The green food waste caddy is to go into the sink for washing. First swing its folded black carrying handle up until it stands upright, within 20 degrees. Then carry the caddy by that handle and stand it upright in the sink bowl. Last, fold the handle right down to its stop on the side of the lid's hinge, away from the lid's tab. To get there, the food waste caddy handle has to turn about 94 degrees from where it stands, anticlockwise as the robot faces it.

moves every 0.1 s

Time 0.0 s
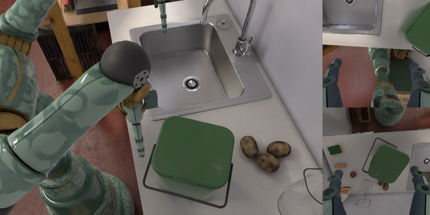C557 R488618312500600500479500598083t500451596i500549597e440594275 L499623397500600500521500402083t500550596i500451597e440598413

R498499501t500501500i500499500 L498500501
R499503500501501499500t500509500i500488500
R500508498504503499500t500512500
R501517496509506498500t500511500i500489500 L498499500
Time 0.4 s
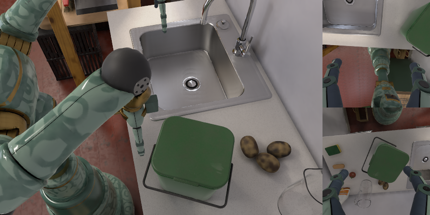C557 R489621311501600505482495598068t500460597i500538597e440595273 L499624398500600500521500402083t500550596i500451597e440598413

R502528494514510497500t500508499i500490499
R503537491518512497500t500507500i500489500
R503543490520513497500t500506500i500489500
R504545491521512498500t500506500i500488500e495548466
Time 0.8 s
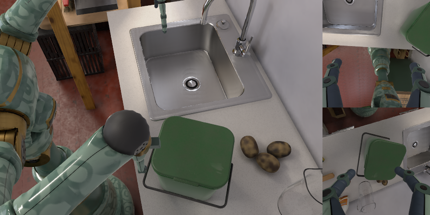C557 R490635308508596527497473596050t500467597i500529597e437608260 L499623397500600500521500402083t500550596i500451597e440598413

R504543492521510499500t500506500i500488500e496553471
R504542492521509499500t500507500i500495500
R504542492520508499500t500507500i500495500
R504543491521506499500t500509500
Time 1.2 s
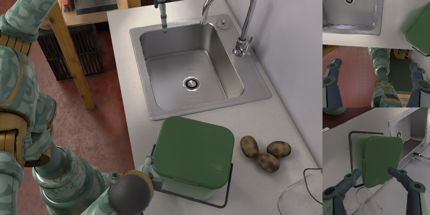C557 R493657304516580557510441580032t500476597i500519597e434632249 L499623397500600500521500402083t500550596i500451597e440598413

R504545491522505499500t500505500
R505550490524504499500t500505500
R505554490525503499500t500505498i500491497
R506553489525502498500t500502500i500499500
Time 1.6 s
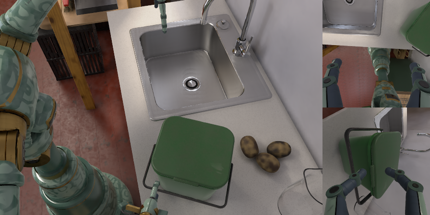C557 R496679300521554581513416553020t500483596i500514596e427658248 L499623397500600500521500402083t500550596i500451597e440598413

R506550490523501497500i500501500
R504541493519500496500
R503531496514500496500
R501521498509500498500
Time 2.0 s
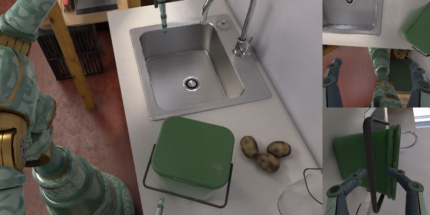C557 R499694297524532592508405530023t500482597i500517597e425675254 L500623397500600500521500402083t500550596i500451597e440598413

R500512499506499499500
R499505499503499499500
hold
R498499501
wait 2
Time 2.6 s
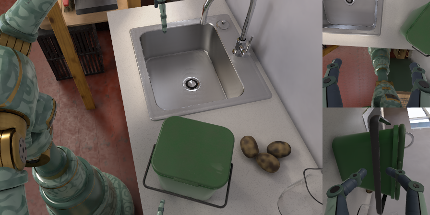C557 R499698297523526594507403525024t500482597i500517597e426678256 L499623397500600500521500402083t500550596i500451597e440598413

hold
hold
R497498501
hold
R498498501
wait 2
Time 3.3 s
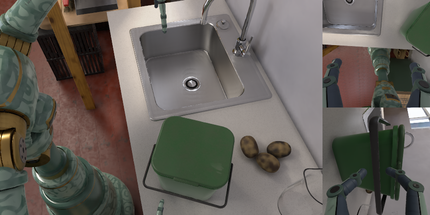C557 R499697297523526594507403525024t500482597i500517597e426678256 L499623397500600500521500402083t500550596i500451597e440598413

R500501508 L498500501t500495500i500507500
R502503516 L498501500500500499500t500488500i500512500
R504505525 L498502499t500488500i500512500
R506506529 L499502498499501498500t500490500i500511500
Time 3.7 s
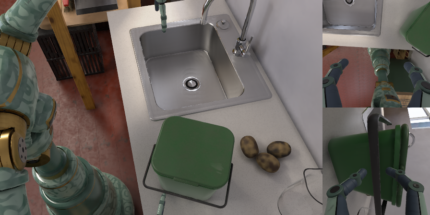C557 R500699303523526594507403525024t500482597i500517597e427680257 L500624397501600500521500402068t500540597i500461597e440598413

R505505524 L499503496499502497500t500493500i500511500
R502503515 L499504495499502497500t500494500i500511500
R500498507499501500500 L499505493500502497500t500495500i500511500
R499493502498501500500 L500507492500502496500t500495500i500510500
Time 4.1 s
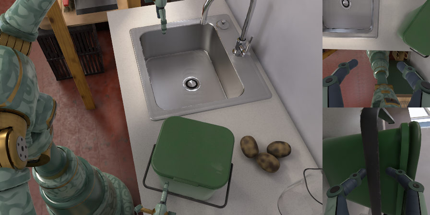C557 R502700310524527593507404526024t500482597i500517597e430682260 L500626394505600499518498402048t500532597i500473597e439597414

R498487499497502500500 L500508491499502495500t500494500i500505500
R497481498496502501500 L500507492499502495500t500493500i500504500
R498475499495502501500 L500507492499503495500t500492500
R499473501495503500500e501483491 L501508491499503495500t500498499i500509498
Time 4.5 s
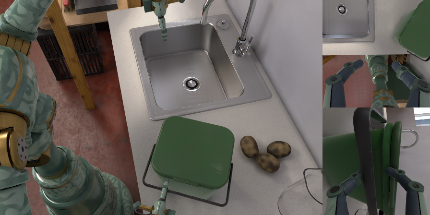C557 R502693309526532591509405531024t500482597i500517597e429676255 L501629390512599498514496401035t500524597i500479597e438597416

R499473505493503500500 L501508491499502496500t500488497i500523492
R499473508491503501500 L500508491499502496500t500498500i500499500
R501474511488503502500t500501499 L500508491500503495500i500494501
R502477514487503502500 L500507491500503495500
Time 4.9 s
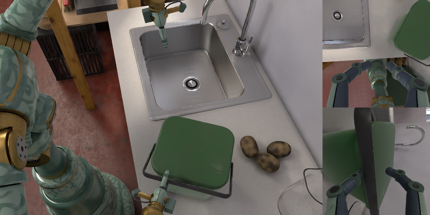C557 R503684311529542586512409541024t500482597i500517597e432665251 L502633386517598496511494401018t500518596i500489595e438597416

R503480514488502502500 L500508491499503495500
R504484514489502502500 L500508492499503495500
R507486515489502502500 L501508492499502495500
R509487515489502501500 L501508491500502495500
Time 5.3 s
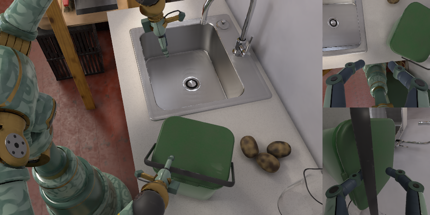C557 R505676317530558576516419556024t500483596i500517597e440661253 L503636382525597495506493400029t500521597i500480596e438597417

R513487516488502501500 L500508491500502496500
R516487517487502502500 L500507491500503496500
R518486518485502502500 L500507492500503495500
R519487520484502501500t500500501 L500507492499502495500
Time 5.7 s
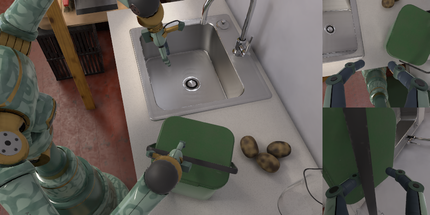C557 R513671324530574560521434572024t500483596i500517597e454663263 L504641377532595493501493400030t500521597i500480596e438597416

R518490521483502502500 L500505494499501496500e501499495
R516492521483502502500 L500504495500501497500
R512494520483502502500 L499504495500502497500
R508497519484501502500 L499503496
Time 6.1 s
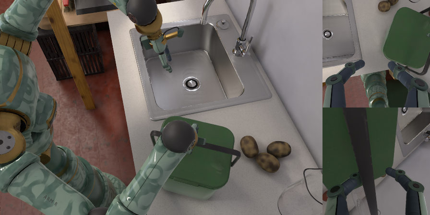C557 R521668333528588538525455586024t500482597i500517597e468659278 L505643374536593492498492400030t500521597i500480596e438597415

R504498516490501500500 L499502499500500499500
R501499512 L498501499500500499500
R499499507
R499499503 L498499500
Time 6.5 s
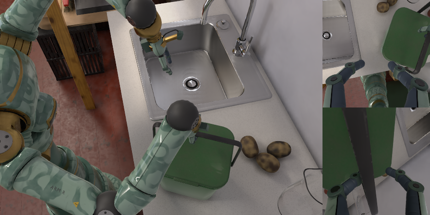C557 R523668338528591530526463589024t500482597i500517597e471657284 L505644373537592492498492400030t500521597i500480596e438596414

hold
hold
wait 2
L497499501
L497499502
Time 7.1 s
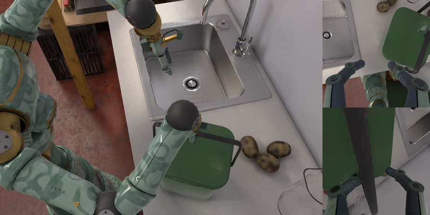C557 R523668338528591530526462589024t500483597i500517597e471657284 L505644373537592492498492400030t500521597i500480596e438596415

hold
L498499501
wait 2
R498497499t500492499i500508500 L499500499500501500500
R497495497 L501500496499502499500
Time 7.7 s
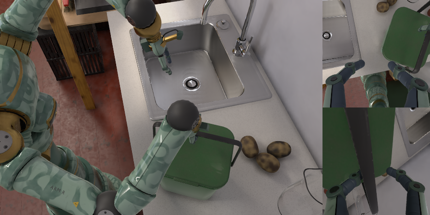C557 R523667337528591530526462589030t500479597i500520597e471657284 L505644373537592491497492400030t500521597i500480596e438597415

R496491494t500493500 L504502490498504498500
R496487491t500497500i500504500 L506503485497506498500
R494484487 L510505479496508497500
R493482481 L512508475496509496500
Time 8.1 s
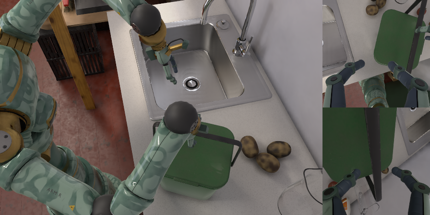C557 R521661332528591530526462589040t500474596i500525597e471654281 L509646365539590483487487402030t500521597i500480596e442599412

R491482475 L514510471496509496500
R489482469 L515512469496508496500
R488483464 L515514468496507497500
R487485461 L514515469497506497500
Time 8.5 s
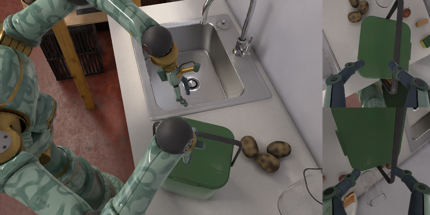C557 R518655320528591530526462589040t500474596i500525597e466651273 L515651353541588474476483404030t500521597i500480596e449606405

R486487460 L513518470
R485489460 L512521471499501499500
R486490461 L510522475
R487490465 L507523480
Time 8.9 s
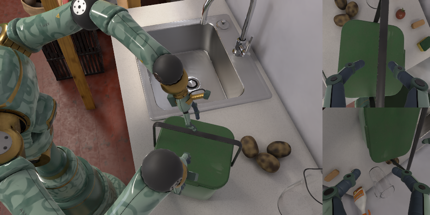C557 R511650300528591530526462589040t500474596i500525597e457649262 L522661338542586472473482405030t500521597i500480596e455615393

R490491474 L503521487
R493493484 L500518492
R496496494 L499512497
L498508499
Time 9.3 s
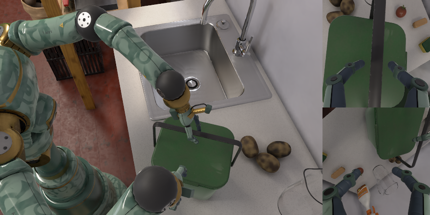C557 R509648294528591530526462589040t500474596i500525597e452647258 L523668335542586472473482405030t500521597i500480596e457621388

hold
L498500501
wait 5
L498499502
hold
hold
hold
Lt500495500i500504500
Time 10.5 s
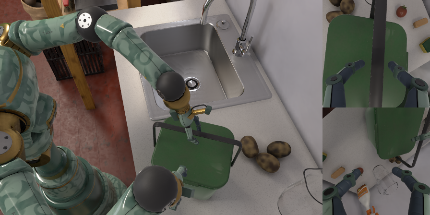C557 R509648294528591530526462589040t500474596i500525597e452647259 L523669335542586472473482405030t500520597i500480596e457621388

L497500501
Lt500494500i500504500
Lt500494500i500504500
L498500501t500494500i500504500
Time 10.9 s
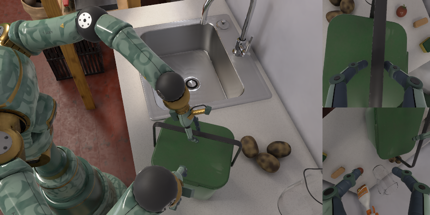C557 R509648294528591530526462589040t500474596i500525597e452647259 L523669335542586472473482405018t500513597i500485596e457621388

Lt500494500i500504501
L498499501t500494500i500504501
L498498501t500494500i500505500e499499496
L498495501t500494500i500506500
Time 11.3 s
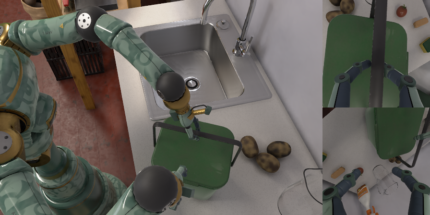C557 R509648294528591530526462589040t500474596i500525597e452647258 L523669335542586472473482405006t500506597i500490597e457620388

L497492501t500495500i500506500
L497486502i500506500
L498479504500499500500i500503499
L498477508499496500500t500493496i500513494
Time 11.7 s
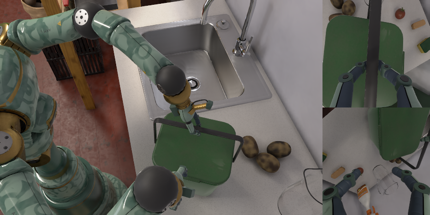C557 R509648294528591530526462589040t500474596i500525597e452647258 L523663335542586472474482405002t500504598i500491598e456618388

L496480512499493501500t500487492i500520488
L496487517499490502500t500484490i500524485
L496494521499487503500i500521487
L496497526498485503500
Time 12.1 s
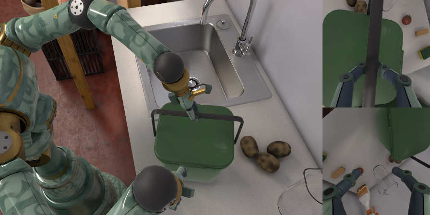C557 R509648294528591530526462589040t500474596i500525597e452647258 L522659342543587477488480403000t500501596i500494596e454613392

L495498531498483503500
L495498537498484502500
L494498542498486501500i500521487
L494498547499489501500
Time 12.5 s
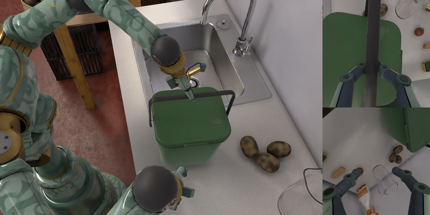C557 R509648294528591530526462589040t500474596i500525597e452647258 L521659360545588485514476404000t500501596i500494596e451608401

L494498551499491501500
L494499553
L494498554500498500500
L494498554
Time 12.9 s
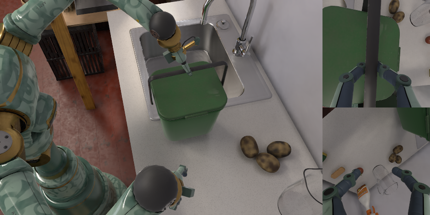C557 R509648294528591530526462589040t500474596i500525597e452647258 L520659383545588487520476405000t500501596i500495596e446607416

L494498553e490516538
L494498553
L495498553
R498499501 L495498549
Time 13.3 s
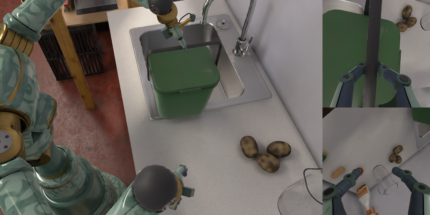C557 R509648294528591530526462589040t500474596i500525597e452647258 L519659406545588487520476405000t500501596i500495596e441612432

L494498545
L495498540
L496498535
L496498530
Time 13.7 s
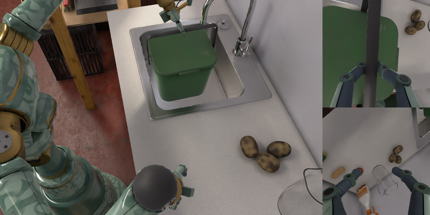C557 R509648294528591530526462589040t500474596i500525597e452647258 L518659421545588487520476405000t500501596i500495596e436617440

L496498525
L497498519
L497498514
L497498509
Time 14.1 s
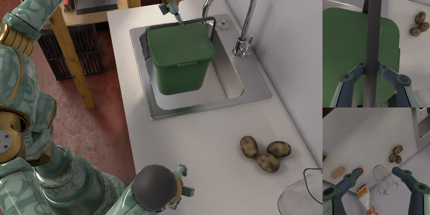C557 R509648294528591530526462589040t500474596i500525597e452647258 L517659430545588487520476405000t500501596i500495596e434619443

L498498505
hold
hold
hold
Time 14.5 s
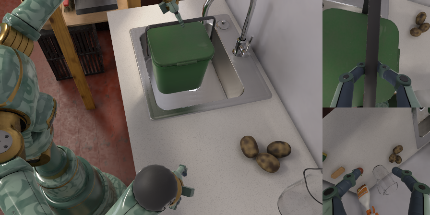C557 R509648294528591530526462589040t500474596i500525597e452647258 L517659431545588487520476405000t500501596i500495596e434619443

hold
hold
L498499498
hold
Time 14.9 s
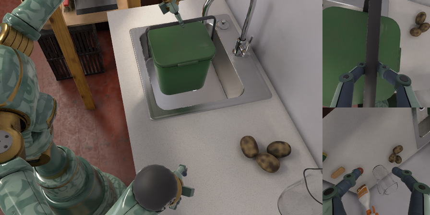C557 R509648294528591530526462589040t500474596i500525597e452647258 L517659431545588487520476405000t500501596i500495596e434619443

hold
hold
R499501500 L498499500
R499505500e503506502 L498504500e503509500
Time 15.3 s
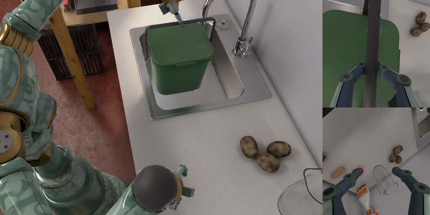C557 R509648294528591530526462589040t500474596i500525597e452647258 L517659430545588487520476405000t500501596i500495596e434619443

R498511500e503513502 L498510500e503520502
R498517501e503519502 L498516500e503528503
R499522501e502522501 L498521501e503531503
R499527500e501524500 L498525501500500500500e503533503
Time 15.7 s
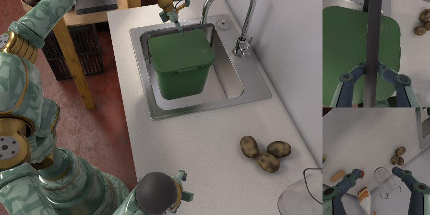C557 R510656294528591530526462589040t500474596i500525597e452654258 L517667431545588487520476405000t500501596i500495596e435630445

R498526500e501524500 L498524500e503532503
R498520500e503521501 L498519500e503527501
R498519500e503521502 L498518500e503526501
R498519500e503520502 L498518499e503525501
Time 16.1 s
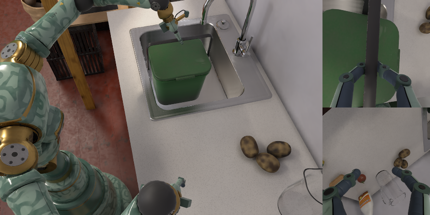C557 R509666294528591530526462589040t500474596i500525597e452664258 L517677431545589487520476405000t500501596i500495596e435643446

R498516500e504518502 L498515500e503521500
R498518500e503519501 L498517500e503524500
R499520500e504522502 L498519500e504527501
R499519500e504521502 L498518500e504526501
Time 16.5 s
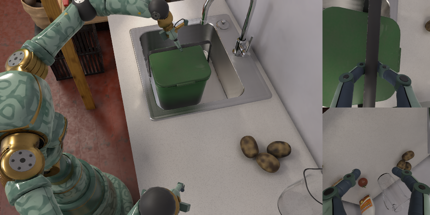C557 R510675294528591530526462589040t500474596i500525597e452673257 L517686431545589487520476405000t500501596i500495596e436653447

R498518500e503520501 L498516500e503524500
R498520500e503521501 L498518500e504526501
R498518500e504520502 L498517500e504524501
R498516500e504518502 L498515500e503522500
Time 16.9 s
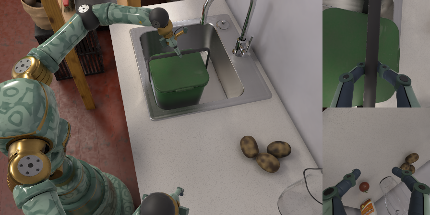C557 R509684294528591530526462589040t500474596i500525597e452682257 L517695431545589487520476405000t500501596i500495596e436664448

R498516500e504519502 L498514500e504524500
R498514500e505518502 L498512500e504524500
R498508500e505514503 L498507500e504520499
Le503511499
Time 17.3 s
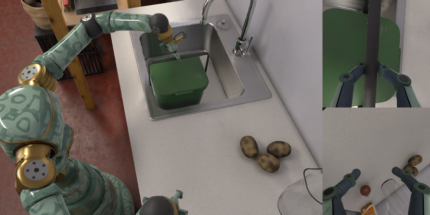C557 R509689294528591530526462589040t500474596i500525597e453689257 L517700431545589487520476405000t500501596i500495596e437674449

hold
hold
hold
hold
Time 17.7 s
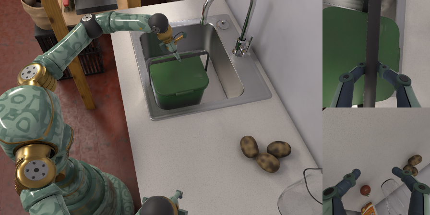C557 R509689294528591530526462589040t500474596i500525597e453689257 L517700431545588487520476405000t500501596i500495596e437675449

L501500501500498500500
L503502502500496500500
L507505504499494500500
L510507506499492500500
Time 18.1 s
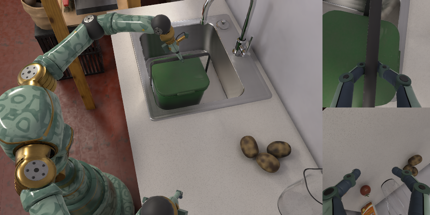C557 R509689294528591530526462589040t500474596i500525597e453689257 L519702432545588489525475407000t500501596i500495596e438675448

L512509507499491500500
L512510507499490500500
L512509506498490500500
L512506506498491499500
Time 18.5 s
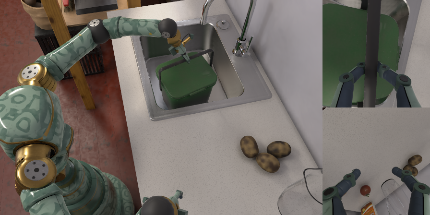C557 R509689294528591530526462589040t500474596i500525597e453689257 L526706435546588493539473412000t500501596i500495596e443677445

L511503507499491499500
L511501506499491499500
L508503505499493500500
L504505503499495500500
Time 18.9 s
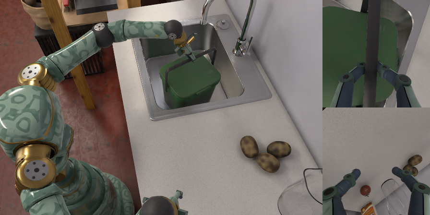C557 R509689294528591530526462589040t500474596i500525597e453689257 L531709437547588497550471418000t500501596i500495596e447678440

L501506501
L499506501
L498505500
L498505500
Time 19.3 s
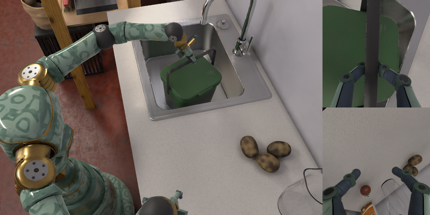C557 R509689294528591530526462589040t500474596i500525597e453689257 L532711437548588498551470419000t500501596i500495596e448679440

hold
L498502501
hold
hold
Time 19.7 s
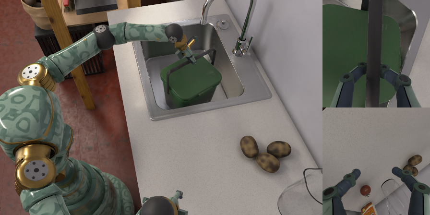C557 R509689294528591530526462589040t500474596i500525597e453689257 L532712438548588498551470419000t500501596i500495596e448679440

L497499502499500499500i500519488
L494499506497500498500t500493495i500514492
L490500511494499496500t500504499i500502498
L486500515491499495500t500512501i500492501
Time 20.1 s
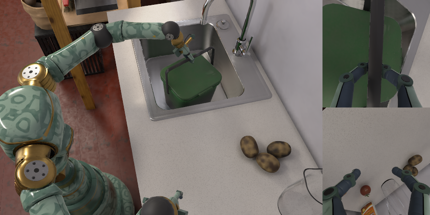C557 R509689294528591530526462589040t500474596i500525597e453689257 L529712441551586493550463422000t500504595i500496595e445680443

L481502518488500493500t500512501i500491501
L478504520486500492500
L477508519485500492500t500504500
L478511517485500491500
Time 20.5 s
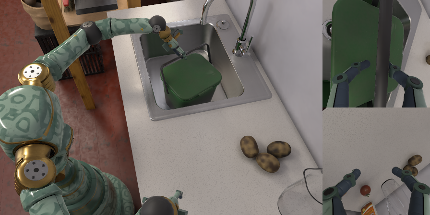C557 R509689294528591530526462589040t500474596i500525597e453689257 L522714448559578478546445430016t500514596i500487597e433686453

L479513516485500491500t500499500
L479514515486500491500
L481515514486501491500
L484516514486501491500i500501500
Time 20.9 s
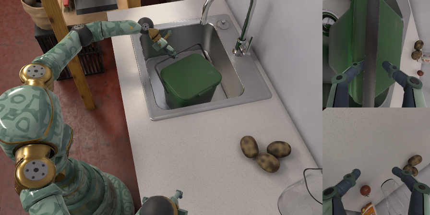C557 R509689294528591530526462589040t500474596i500525597e454689257 L514721455568562462537426444016t500513596i500486597e422693458

L487518513487500492500
L490520511488500492500
L492521509490501493500
L494522507493501496500
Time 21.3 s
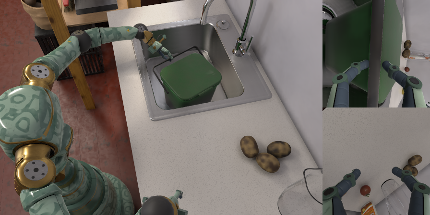C557 R509689294528591530526462589040t500474596i500525597e454689257 L510729460574546452527413459015t500513596i500487597e419701457

L496523504
L498523502501501501500
L499521500503501502500
L499518499504501503500
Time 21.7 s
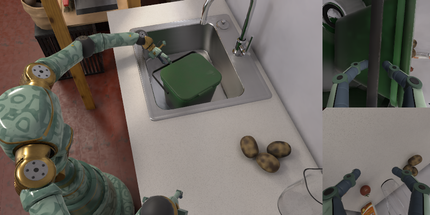C557 R509689294528591530526462589040t500474596i500525597e454689257 L509740461573547451528413458015t500513596i500487597e422705455

L499513499503500503500
L500508499502500502500
hold
hold
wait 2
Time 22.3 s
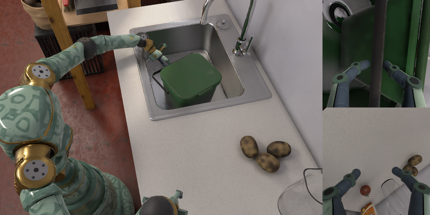C557 R509689294528591530526462589040t500474596i500525597e454689257 L509744461572550452530415456015t500513596i500487597e424706454

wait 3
L498497502t500508500i500492500
L496494505
L492490509i500493500
L488486512i500497500
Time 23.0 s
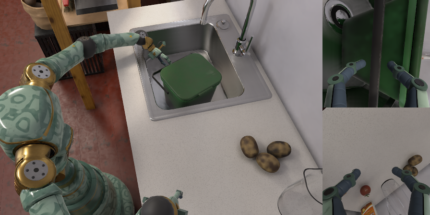C557 R509689294528591530526462589040t500474596i500525597e454689257 L508742464572550452530415456029t500520596i500481597e423705454

L484479515
L481472518
L478465518
L476459516
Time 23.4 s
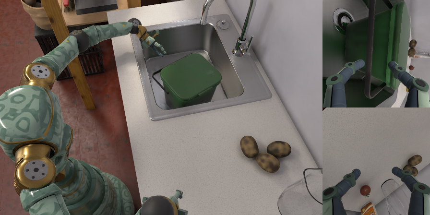C557 R509689294528591530526462589040t500474596i500525597e454689257 L501730471572550452530415456030t500521596i500480597e416700458

L476456514
L478458511
L483468508
L489479506
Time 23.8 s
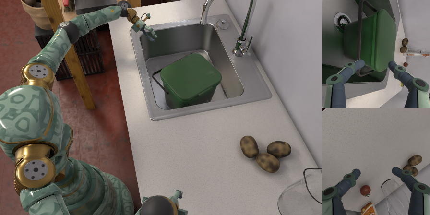C557 R509689294528591530526462589040t500474596i500525597e454689258 L492713477572550452530415456030t500521596i500480597e408692462

L494490503
hold
L499499499
hold
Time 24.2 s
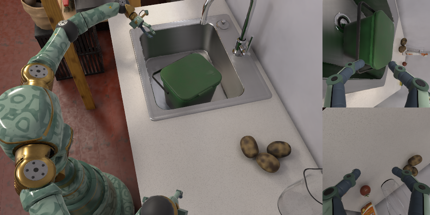C557 R509689294528591530526462589040t500474596i500525597e454689258 L490711478572550452530415456030t500521596i500480597e408692462

hold
hold
hold
hold
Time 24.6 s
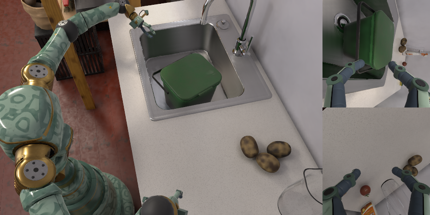C557 R509689294528591530526462589040t500474596i500525597e454689258 L491711478572550452530415456030t500521596i500480597e408692462

hold
hold
hold
hold
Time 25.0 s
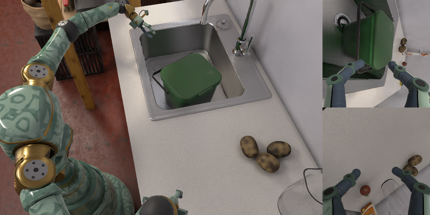C557 R509689294528591530526462589040t500474596i500525597e454689258 L491711478572550452530415456030t500521596i500480597e408692462

done
